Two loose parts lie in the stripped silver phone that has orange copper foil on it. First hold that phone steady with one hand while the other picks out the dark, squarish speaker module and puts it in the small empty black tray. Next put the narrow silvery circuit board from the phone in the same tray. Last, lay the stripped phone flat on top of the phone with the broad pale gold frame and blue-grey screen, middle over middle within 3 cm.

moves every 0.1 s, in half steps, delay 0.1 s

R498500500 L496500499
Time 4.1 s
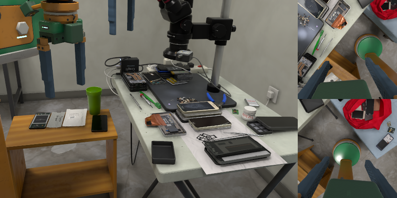C523 R453557390500600499452499413080e430501346 L478536459500600499451499413080e448490499

R498504500 L496502499
R496512499e500512500 L498510500e502512500
R496522499e500524500 L498522500e500524498
R498532498e500536500 L496534499e500536498
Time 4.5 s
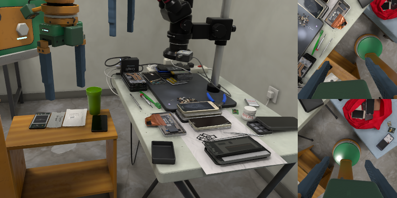C523 R453559390500600499452499413080e430502346 L478538459500600499451499413080e448491499

R498542498e500542500 L496542499e500542500
R498552500e502548500 L498552500e502548502
R498550500e502546500 L498550500e504548503
R496544499e500540500 L498542500e502542500
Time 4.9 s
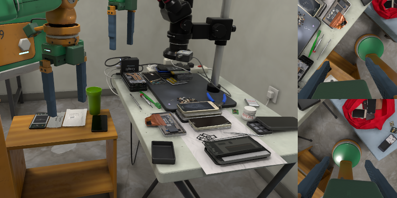C523 R453570390500600499452499413080e430514346 L478550459500600499451499413080e448503499

R496540499e500540500 L496538497e500540500
R496540499e500542500 L496540497e500542500
R498540500e500542502 L498540500e500542500
R498540500e500542502 L498540500e500542500
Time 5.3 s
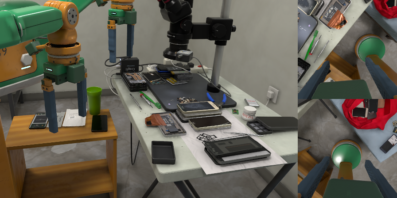C523 R453580390500600499452499413080e430523346 L478559459500600499451499413080e448512499

R498542500e500542500 L498540500e500542500
R498540500e500542500 L496540499e500542500
R496542499e500544500 L496544499e502544500
R496542499e500542500 L498540500e502542500
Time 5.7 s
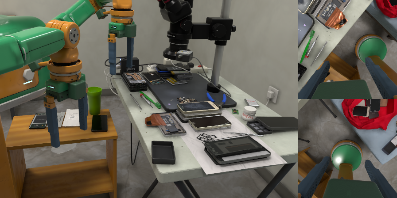C523 R453588390500600500452500413080e430530346 L478567459500600499451499413080e448519499

R498540498e500540500 L498538500e500540500
R498538500e500540500 L498538500e500540500
R498540500e500542502 L498540500e500542500
R498538500e500540502 L496538499e500540500
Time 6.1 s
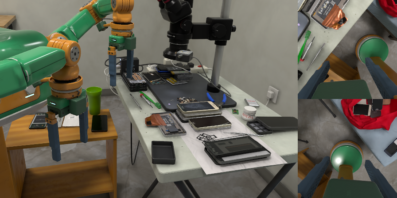C523 R453597390500600500452500413080e430539346 L478576459500600499451499413080e448528499

R498532500e500538502 L496532499e500536498
R498522500e500528502 L498522500e498526498
R498512500 L498512500e500514498
hold
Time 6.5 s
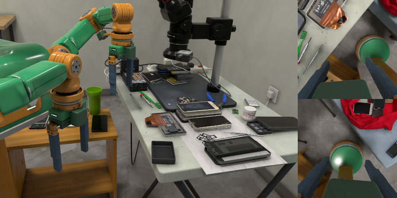C523 R453603390500600499452499413080e430547346 L478582459500600499451499413080e448536499

hold
hold
L500502500498496500500
L504504501496486499500
L508508503494476499500e503522508
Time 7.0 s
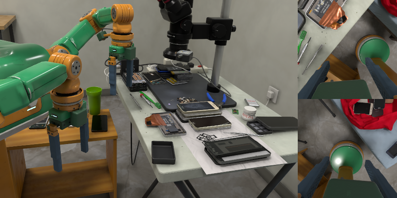C523 R453603390500600499452499413080e430547346 L478583459500600498452499412080e448536499

L512514504492466499500e507534511
L516520500490458501500e509540511
L519522496488452502500e515548508
L521524491489448505500e522550503
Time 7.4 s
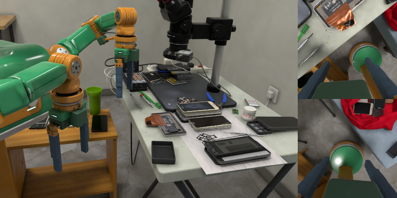C523 R453603391500600499452499413080e430547346 L482586460501600491480491402080e450545502

L526526483491448505500e529546496
L527526477494450503500e534540490
L530522472498450502500
L530514468502454500500
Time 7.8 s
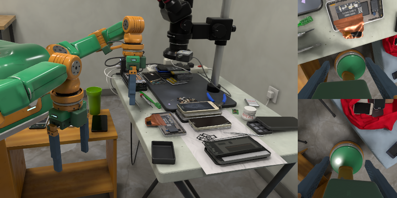C523 R453603391500600499452499413080e430547346 L487592457501599485515485402080e455553500

Re500500502 L530508470504458499500e542514469
Re500500500 L532502474507462495500e534500472
R496500499e500500500 L529496478509466491500e530492474
L524492483509472489500e523490475
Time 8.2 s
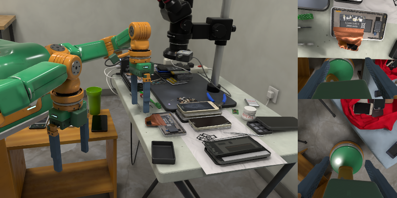C523 R453603390500600499451499413080e430547346 L495594450505599490546488412080e464556494

L520492486507478491500e517490480
L515494492503484492500e508492489
L506496497501492494500
L500496500
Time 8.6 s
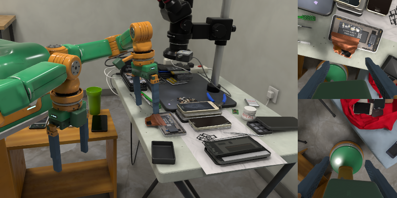C523 R453603390500600499452499413080e430548346 L500593447513599497561490421080e469554489

hold
hold
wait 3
L496500497
hold
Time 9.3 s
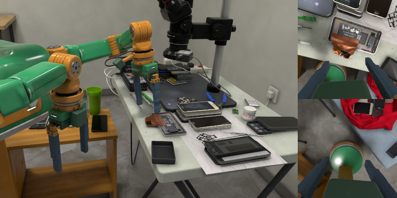C523 R453603390500600499452499413080e430547346 L500592447514599497561489421080e469554489

L496498499
L496498499
hold
R502500502502500498460 L500500498500496500460
R514498514507504493460 L507504495500484502460
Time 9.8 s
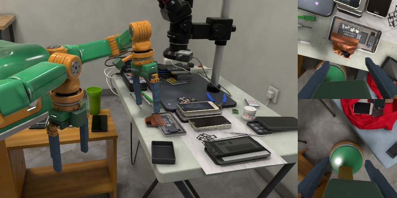C523 R453603390500600499452499413080e430547346 L500592447514599497561489421080e469554489

R529494528514508486460 L515508490499470504466
R548490547525512477460 L526512485499456504500
R568486563534516468461 L533514482497444504500
R577484573539518465500 L535514482496440503500
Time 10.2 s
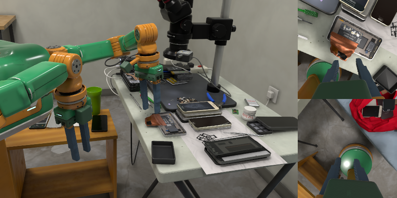C523 R460602397510599510447514416017e430548347 L503594445511599500577492436038e472554485

R579484575541518463500 L535514482496440503500
R579484575541518461500 L533514482497440506500
R581484577541518461500 L535512480497438506500
R579484575539518461500 L537512481497440504500
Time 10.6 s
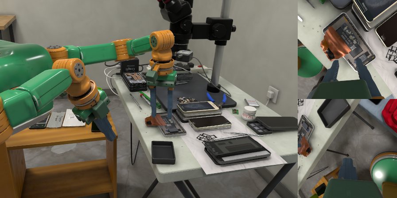C523 R480599415542583536446555436000e432556350 L512598441504600502599496483038e478555475

R579482573539518461500 L535514482498442502500
R575482572541518463500 L526512485498452502500
R573486572539516465500 L518506488496466501500e507494477
R572498568532514468500 L509502493498482500500
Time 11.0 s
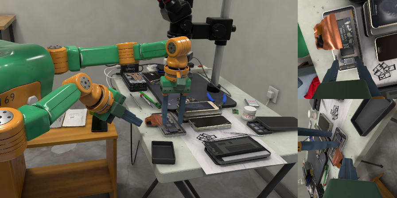C523 R495596429564560548456580459000e435564356 L518601438500600501598500519038e480555469

R565512557525512475500 L502500498
R547520540514506486500
R529522524505502495500
R513512510
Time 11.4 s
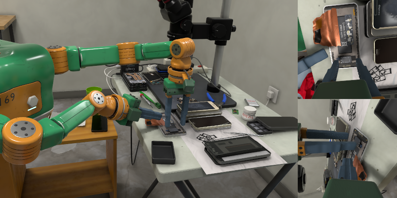C523 R510599443576539552468592478000e435576372 L520602437499600501596500527038e481554467

hold
hold
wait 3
R496500499
hold
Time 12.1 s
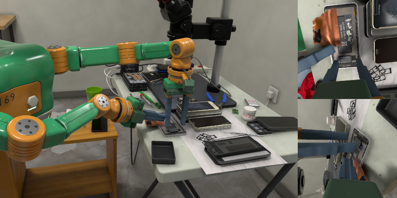C523 R512600444577538552468592478000e435576372 L520602437500600501596500527038e481554467

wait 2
R497502496
R499506494
R499506494
R499506492
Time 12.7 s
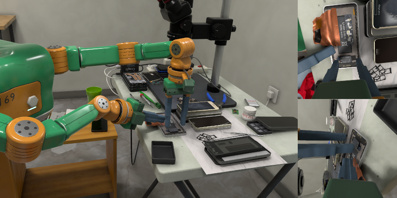C523 R512601443577538552468592478000e435576372 L520602437500600501596500527038e481554467

R499506492
R499508492
R499508494
R498508498
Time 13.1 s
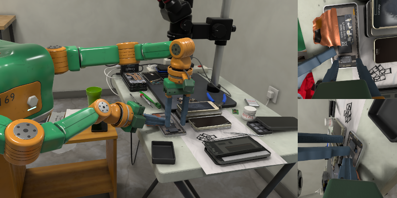C523 R512603441577538552468592478000e434577371 L520602437500600501596500527038e481554467

R498508500
R496506499
R496504499
R496504499
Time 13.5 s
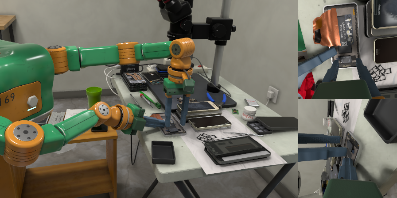C523 R512604441577538552468592478000e434578371 L520602437500600501596500527038e481554467

R496504499
R498506500
R498498500
hold
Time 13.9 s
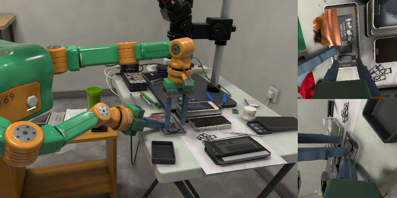C523 R512604441577538552469593479000e434579372 L520602437500600501596500527038e481554467

hold
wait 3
R496500497
R496502497
hold
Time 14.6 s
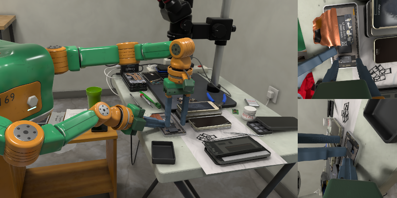C523 R512604441577538552468592478000e434578371 L520602437500600501596500527038e481554467

hold
R498502500
R498504500 L494504499
L494508499
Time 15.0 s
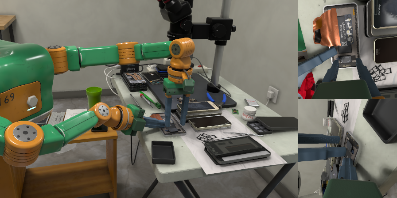C523 R512604441577538552469593479000e434579371 L520602437500600501596500527038e481554467

L494508501
L492508501
L494510499498502500500
L496510499
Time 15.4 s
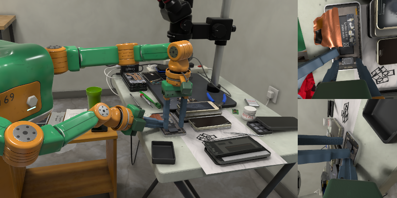C523 R512604441577538552469593479000e434579372 L519604437500600500596500526038e480556469

L496510499500500500500
L496508499
L498506500
L498506500
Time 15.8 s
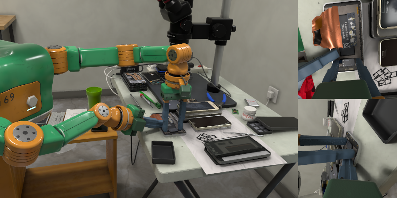C523 R512604441577538552469593479000e434579372 L519606437500600500596500526038e480556469

L498506500
L498504500
L498500500
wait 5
L498500500500500500494
hold
L498498500
hold
hold
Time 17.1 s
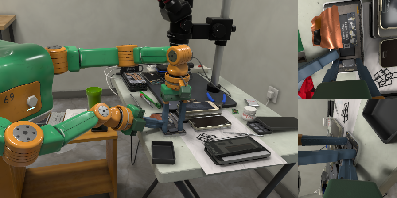C523 R512604441577538552469593479000e434579372 L519606437500600500596500526038e480557469

hold
L498500500500500500494
L498500500500500500494
hold
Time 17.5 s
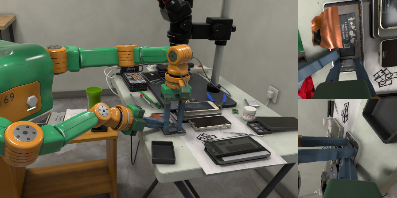C523 R512604441577538552469593479000e434579372 L519606437500600500596500526029e480557469

L498500500500500500494
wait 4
L498486500500512498500
L498470500500528498500
L498464498500546500500
L497466492500560500500
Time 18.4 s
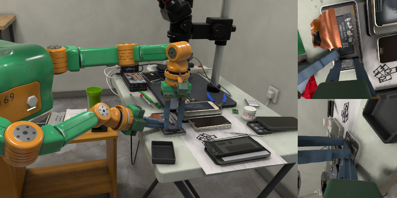C523 R512604441577538552469593479000e434579372 L519603437500600500599500516029e480555469

L492476481502566498500
L490488470502566500500
L489496460500568500500
L490500456500568500500
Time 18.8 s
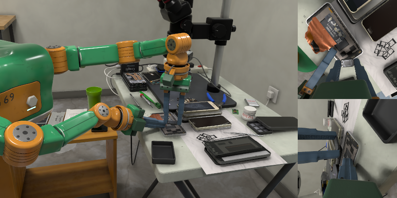C523 R512604441577538552469593479000e434579372 L518598433500600500595500468029e481553466

L490502456500568500500
L487502458500566500500
L488502456500566500500
L488502456500566500500e502492470
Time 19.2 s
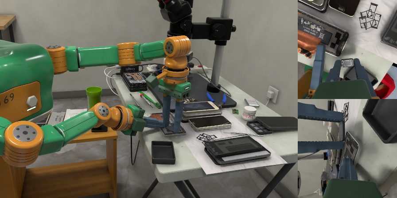C523 R512604441577538552469593479000e434579372 L515598423501600500567500425029e482553460

L490502456500566500500
L489502458500566500500
L491502462500556500500
L494500471500542500500
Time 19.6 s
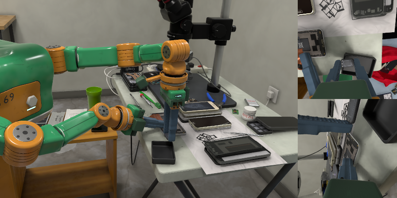C523 R512604441577538552469593479000e434579372 L513599414500600500521500402029e482552452

L494500485500524500500
L497500496
L498500500
hold
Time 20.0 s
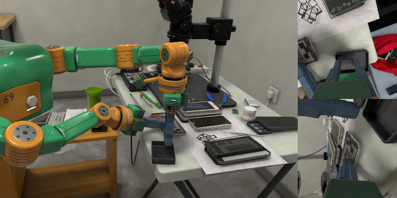C523 R512604441577538552469593479000e434579372 L512599410500600500501500400029e482552449

hold
L498508498
L501522496500500498500
L501530494
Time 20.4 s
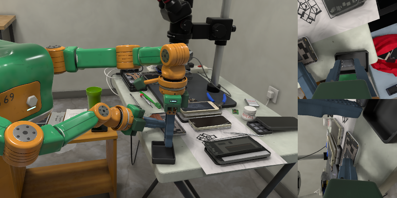C523 R512604441577538552469593479000e434579372 L513601409500600500501500400029e482553449

L498530498
L498522500
hold
hold
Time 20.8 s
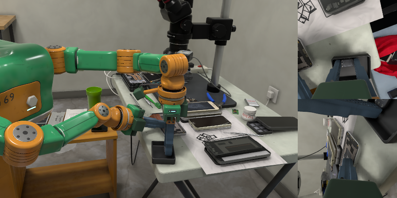C523 R512604441577538552469593479000e434579372 L513606409501600500501500400029e483555449

hold
L498500500
hold
L498502500
L498504500
L498504500
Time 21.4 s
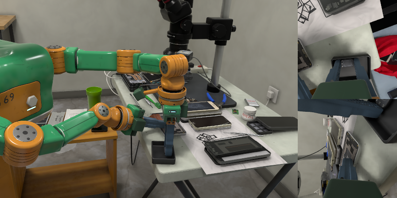C523 R512604441577538552469593479000e434579372 L513607409501600500501500400029e483556449

L498504500
L498504502500500502500
L498504502
L498500500500500498500
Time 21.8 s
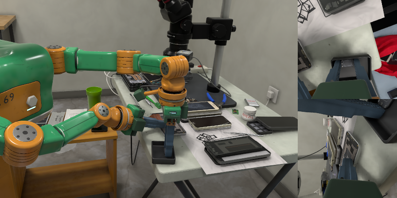C523 R512604441577538552469593479000e434579372 L513607409500600500501500400029e483556449

L498500500500500498500
L498500500
hold
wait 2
L498498500
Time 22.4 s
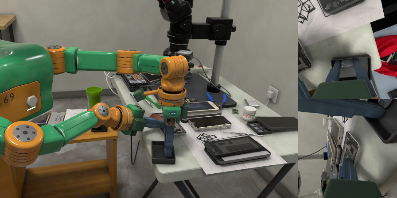C523 R512604441577538552469593479000e434579372 L513607409501600500501500400029e483556450

L498498500500500500510
L498498500500500500505
hold
hold
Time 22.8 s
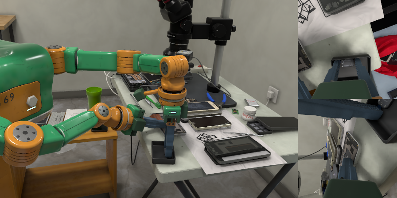C523 R512604441577538552469593479000e434579372 L513607409501600500501500400034e483556449

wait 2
R491488495 L498480500500498500500
R481472487 L498460502500492500500
R470460480 L498458512500470500500
R460458468 L499466524500446500500
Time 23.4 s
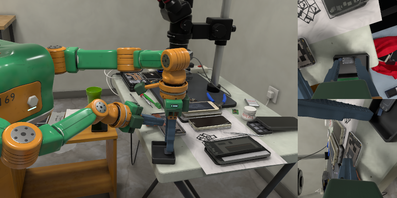C523 R509599439577538552468592478000e434577366 L513600410500600500512500401034e482553449

R445462454 L501482540500434500500
R437468443 L505496553500432500494
R433472439 L506502561500432500500e497496550
R435474441 L504502563500432500494e495492552
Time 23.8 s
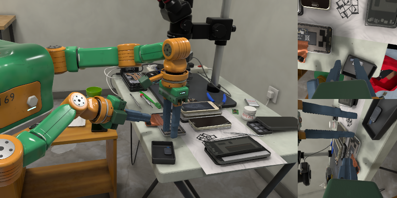C523 R498593429577538552469593479000e431577355 L515598419500600500554500416028e482553455

R447480455 L504500561500432500500
R464486469 L504502561500432502500
R482492484 L506502561500432502500
L506502559500432500500
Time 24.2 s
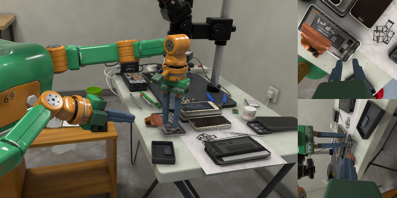C523 R488589420577538552469593479000e425576343 L516598433499600499589500454022e481552466

L506502559502432500500
L507502557502432500500
L505504553500434500500
L502510545500442500500
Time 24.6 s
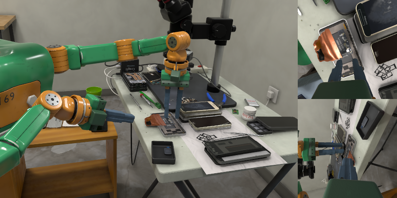C523 R488588420577538552468592479000e425575342 L518599448499600499599501510022e478554476

L500522528502464500500
L500530514
L499522506
hold
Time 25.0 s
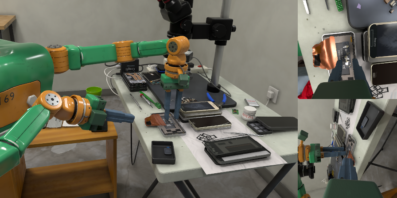C523 R488588420577538552468592479000e425575342 L519604452499600500596501526022e477556478

hold
hold
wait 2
L496502497500500498500
L494506497
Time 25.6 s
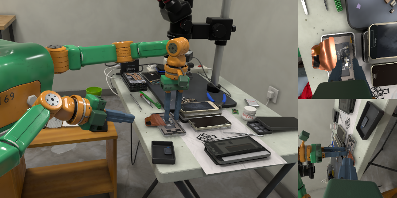C523 R488589420577538552468592479000e425575342 L519604452499600500597501526022e476556478

L496508497
L496506499
L496504499
L498504500
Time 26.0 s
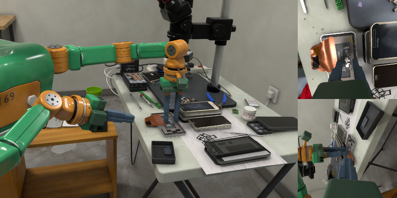C523 R488588420577538552468592479000e425575342 L518606452500600500597500526022e476557479

L498504500
L498498500
hold
hold
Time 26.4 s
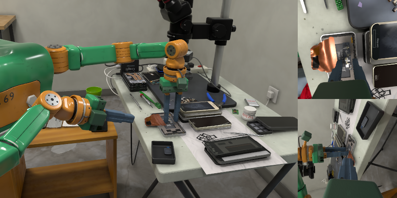C523 R488589420577538552468592479000e425575342 L519606452500600500597500526022e476557479

hold
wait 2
L496500499
L494500499
L488500496
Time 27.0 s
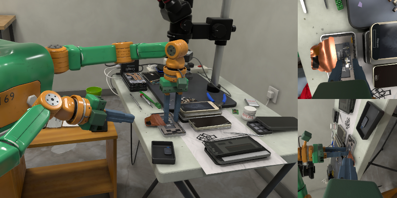C523 R488588420577538552468592479000e425575342 L518606452500600500597500526022e476557479

L486500496
L492500499
L502500500
L504502501
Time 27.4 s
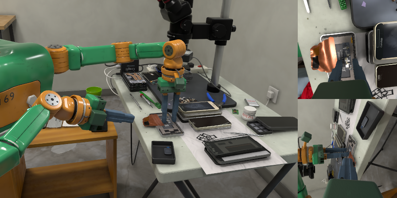C523 R488588420577538552469592479000e425575342 L517606451500600500597500526022e476557480

L500504500
hold
hold
L498504500500500500494
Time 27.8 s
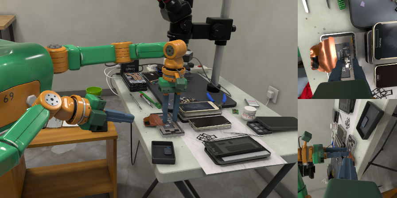C523 R488588420577538552469592479000e425575343 L518606451500600500597500526022e476557480

hold
L498504500500500500494
hold
L498502500500500500496
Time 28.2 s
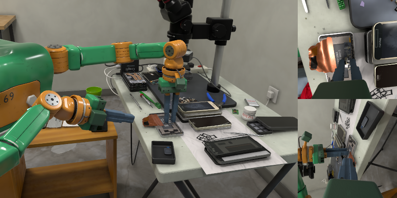C523 R488588420577538552469592479000e425575343 L518606451501600500597499526012e476557480

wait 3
L498500500
L496496499
L490496499
L484498496
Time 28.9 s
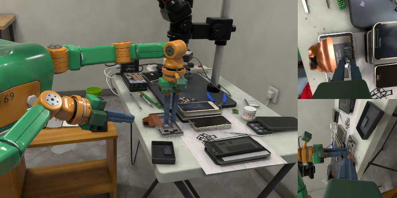C523 R488589420577538552468592479000e425575343 L518606451501600500597500526012e476557480

hold
L494500499500500502510
hold
hold
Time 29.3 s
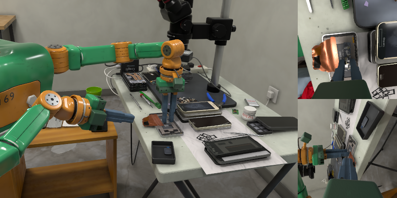C523 R488588420577538552469592479000e425575342 L516606451500600500597500526017e475557481

hold
hold
L498502500
L496504499500500498494
hold
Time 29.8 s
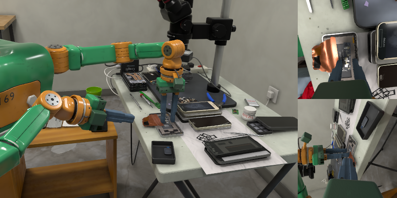C523 R488588420577538552468592479000e425575342 L516606451500600500597500526022e475557481

L498502500500500500494
hold
L498502500500500500496
hold
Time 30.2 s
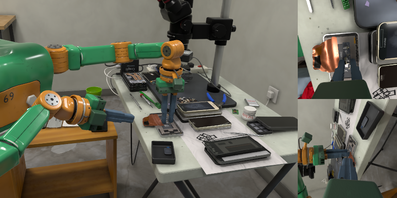C523 R488588420577538552469592479000e425575343 L516606451500600500597500526012e475557481

L498502500500500500496
hold
hold
L500500498
L500498498
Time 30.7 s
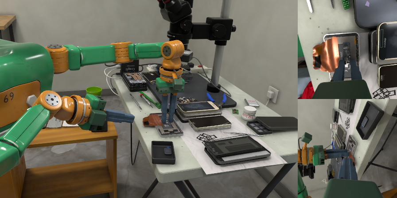C523 R488588420577538552469592479000e425575343 L516606451500600500597500526012e475557481

L500498500
L500500500500500500510
L500500500500500500509
hold
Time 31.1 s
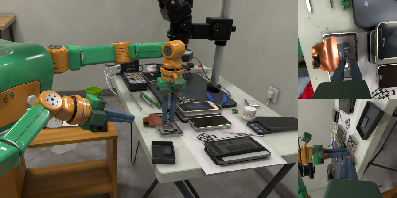C523 R488588420577538552468592479000e425575343 L516606451500600500597500526021e475557481

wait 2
L496500499
L496502499
L498502500
L498502500
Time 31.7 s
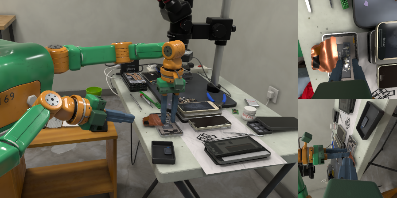C523 R488588420577538552468592479000e425575342 L516606451500600500597500526021e475557481

hold
hold
L498502500500500500494
hold
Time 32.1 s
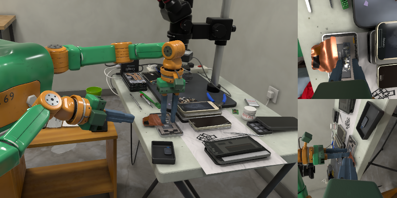C523 R488588420577538552468592479000e425575343 L516606451500600500597500526021e475557481

L498502500500500500494
L498502500500500500495
hold
hold
L498502500500500498495
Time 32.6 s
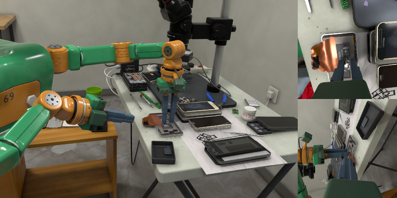C523 R488588420577538552468592479000e425575343 L516606451500600500597500526014e475557480

hold
hold
L498484500
L497466496
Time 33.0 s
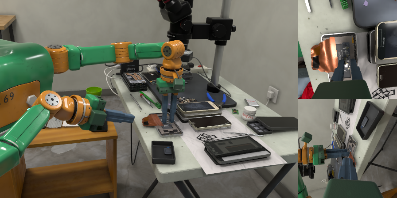C523 R488589420577538552468592479000e425575343 L516606451501600500597499526013e475557481

L492460467500502500500
L487466434500504500500
L483484411502504500496
L481496401500504500500
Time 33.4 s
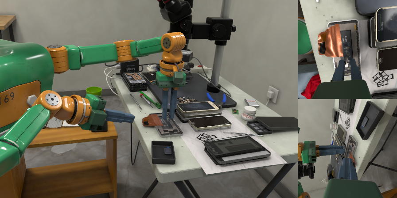C523 R488588420577538552469592479000e425575342 L515599441501600500597499524012e478555476

L481502399498504502500
L481504397498504502500
L483502397498504500500e506490424
L483502401498504498500
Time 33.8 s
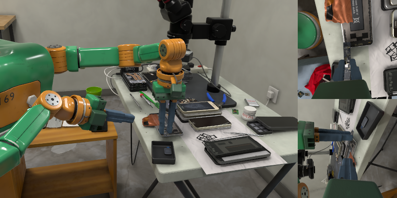C523 R488589420577538552468592479000e425575343 L511599419499600501598501521012e482554460

L486500420
L489500444496502499500
L494500471
hold
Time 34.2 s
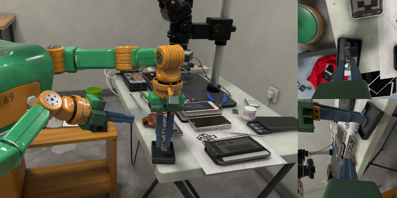C523 R488588419577538552468592479000e425575343 L509600403499600500598501519012e482552445

hold
hold
L496514499502502500500
L494526499502502498500
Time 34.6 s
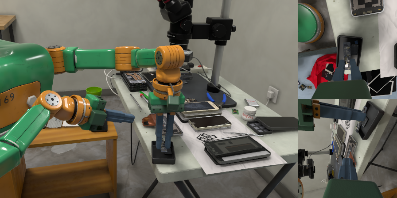C523 R488588420577538552468592479000e425575343 L509600403499600500598501519012e482552445

L494530501
L496526501
L496514499
L498504500
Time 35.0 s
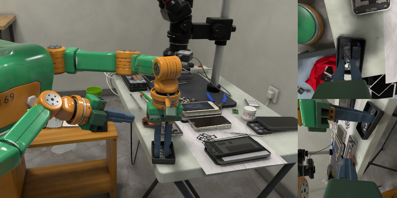C523 R488589420577538552468592479000e425575343 L508606403500600501598500518012e482556446

L498500500
hold
hold
hold
L496502499
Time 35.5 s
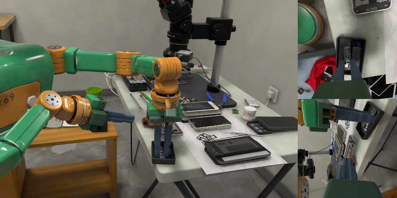C523 R488588420577538552468592479000e425575343 L508606403500600500598500518012e482556446

L496504499
L498500500
hold
hold
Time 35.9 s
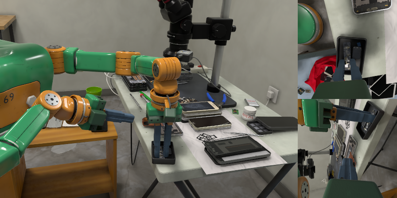C523 R488588420577538552469592479000e425575343 L508606403500600501598500518012e482556446

hold
hold
hold
L498498502
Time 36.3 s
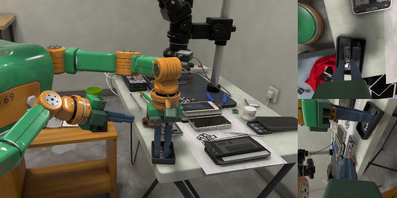C523 R488588420577538552468592479000e425575343 L508606403500600500598500518012e482556446

L498498502500500500510
L496498499500500500508
hold
hold
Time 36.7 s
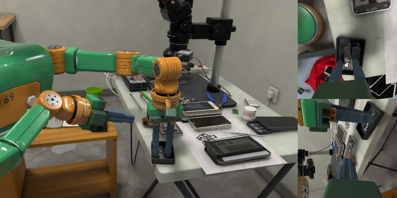C523 R488589420577538552468592479000e425575343 L508606403500600500598500518020e482556446

hold
hold
L498480500
L499462506
L503460527504500501500
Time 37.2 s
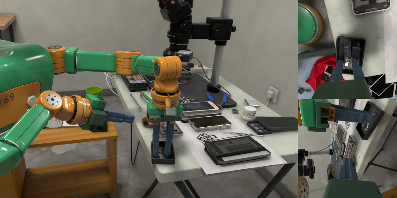C523 R488589420577538552468592479000e425575343 L508603403500600500598500518020e482554446

L507466553508498501500
L512480578510496503500e498476548
L514498595510496503540e498476562
L515506601510498503540e496490562
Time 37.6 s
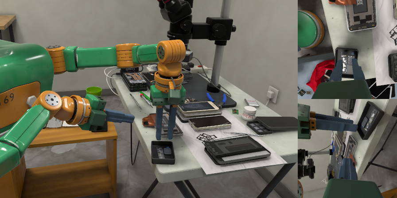C523 R488589419577538552469592479000e425575343 L510597413499600505598500519020e482550452

L515506599510498503540
L514508595510496501531
L513514584510498501500
L507524553510498501500
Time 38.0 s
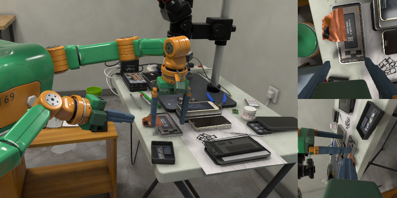C523 R488589420577538552468592479000e425575343 L514599435497599510598501522080e481550465

L501528524
L499518506
L498506502
hold
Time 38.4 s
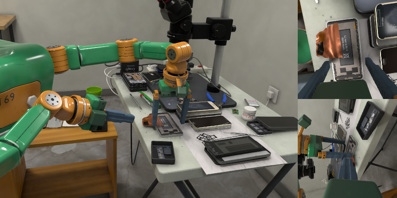C523 R488589420577538552468592479000e425575342 L516604443496599514597500522080e480552468

hold
L498500500
L496504497502500500500
L494506497502498500500
L494508497
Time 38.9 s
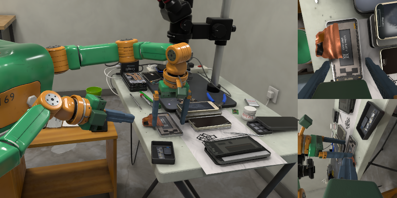C523 R488588420577538552468592479000e425575343 L516604443496599515597500522080e480552468

L496510499
L496508499
L496508499
L498506500
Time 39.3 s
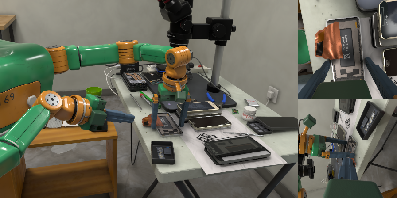C523 R488589420577538552468592479000e425575343 L515606442496599515597500523080e480553468

L498504500
L496504499
L496504499
L498498500
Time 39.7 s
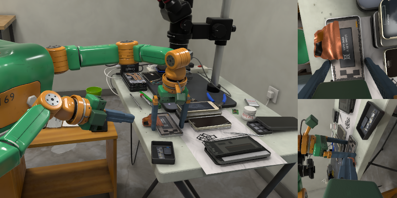C523 R488588420577538552468592479000e425575343 L515607442496599515597500523080e480554469

hold
hold
L496500499
hold
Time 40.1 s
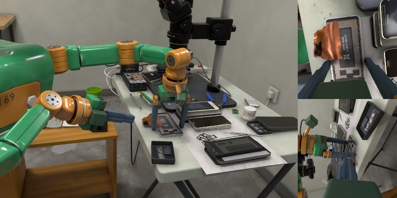C523 R488589420577538552468592479000e425575343 L515607442496599515597500523080e480554469

hold
L498498500
hold
L496498499
L496498499
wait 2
L498498500500498500460
L498498500500498500460
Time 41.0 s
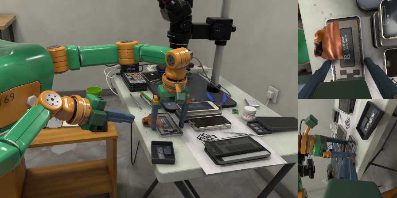C523 R488588420577538552468592479000e425575343 L515607442496599515597500523080e480554469

L496500499500500498460
L496500499502500498490
L498500500500500500490
L498500500500500500490
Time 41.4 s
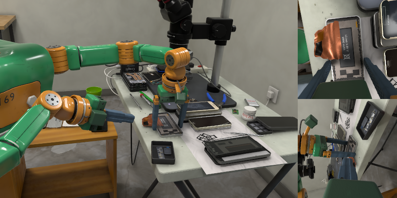C523 R488588420577538552469592479000e425575343 L515607442496599516597500524074e480554468

hold
hold
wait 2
L498480500
L498460500500504500500
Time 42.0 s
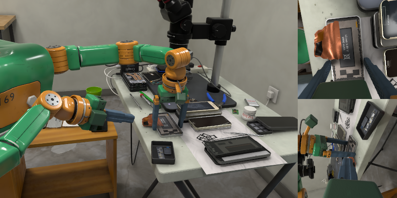C523 R488588420577538552468592479000e425575343 L515607442496599516597500524074e480554468

L496448499500522500500
L498446502500542500500e496466497
L508458513502558500500e491464505
L521472527502566500500e493476509
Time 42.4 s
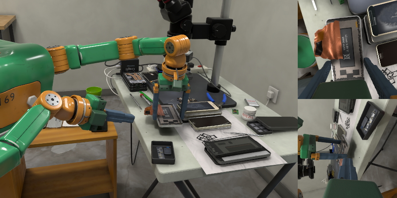C523 R488589420577538552469592479000e425575343 L515597442499599516600500507074e480549468

L529486538500566500500
L536494545500568500500
L538498547502568500500
L538500545502568498500
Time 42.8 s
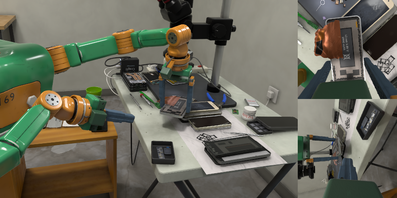C523 R488589420577538552468592479000e425575343 L522593451506599514590500457074e478546472

L538500547500568498500
L538498547500568498500
L538498545503566496500
L537500543503562496500
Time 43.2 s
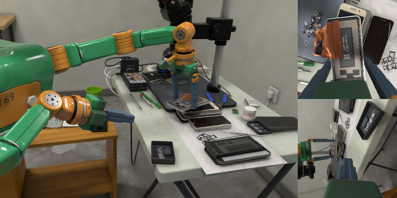C523 R488588420577538552468592479000e425575342 L531593461512599508557500418074e477547475

L524510529502542498500
L512518514502522498500
L503512504
hold
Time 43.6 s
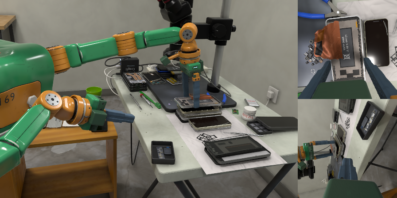C523 R488589420577538552468592479000e425575342 L537596468514599504526500404074e478548473

hold
hold
hold
L496502499
L496506499
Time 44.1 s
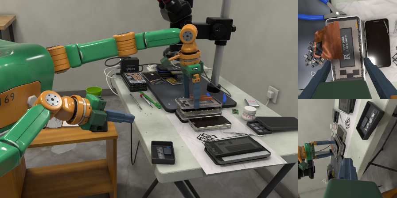C523 R488589420577538552468592479000e425575342 L537597468515599504526500403074e478548473

L494508499500500498500
L494506499
L496504499
L496504497
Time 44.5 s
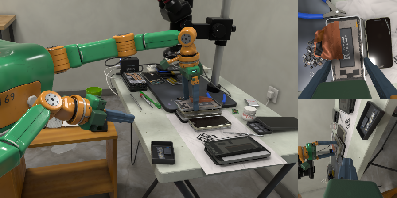C523 R488588420577538552468592479000e425575342 L537598468515599504526500403074e477549475

L496504497
L496502499
L496498499
hold
hold
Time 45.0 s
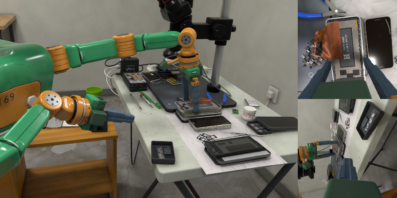C523 R488589420577538552468592479000e425575342 L537599468515599504526500403074e477549475

hold
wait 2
L498498500500500500510
hold
hold
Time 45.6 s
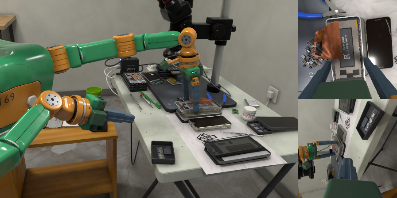C523 R488589420577538552468592479000e425575342 L537599468515599504526500403075e478549474

L496500499
hold
hold
L496496499
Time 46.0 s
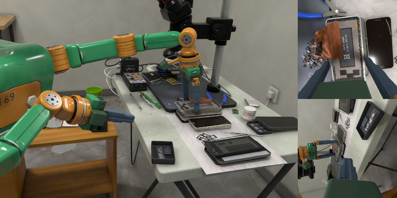C523 R488589420577538552468592479000e425575342 L537599468515599504526500403080e478549475

L496482499
L494466497
L483458490
L466458481
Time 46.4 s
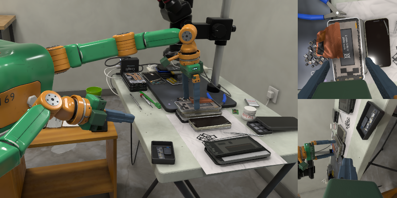C523 R488589420577538552468592479000e425575342 L537595468515599504526500403080e478548474

L446464469
L435472459
L442480464
L459488474
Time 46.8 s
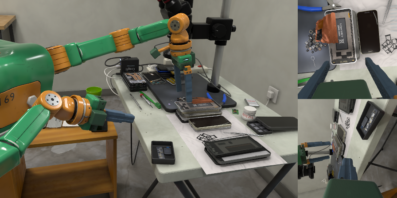C523 R488588420577538552468592479000e425575342 L527587462517599504526500403080e474547480

L478494487
hold
hold
L496500499
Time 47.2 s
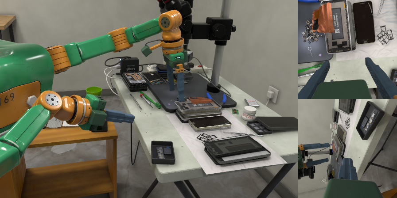C523 R488589420577538552468592479000e425575342 L522585458516599504526500403080e473547482

hold
hold
hold
hold
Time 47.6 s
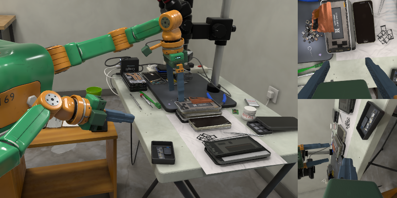C523 R488588420577538552468592479000e425575342 L522585458515599504526500403080e473547482

hold
hold
hold
hold
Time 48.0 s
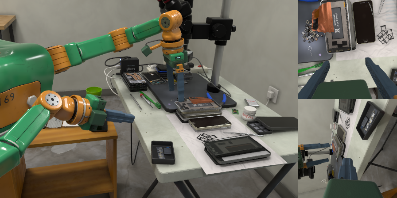C523 R488589420577538552468592479000e425575342 L522585458515599504526500403080e473547482

done
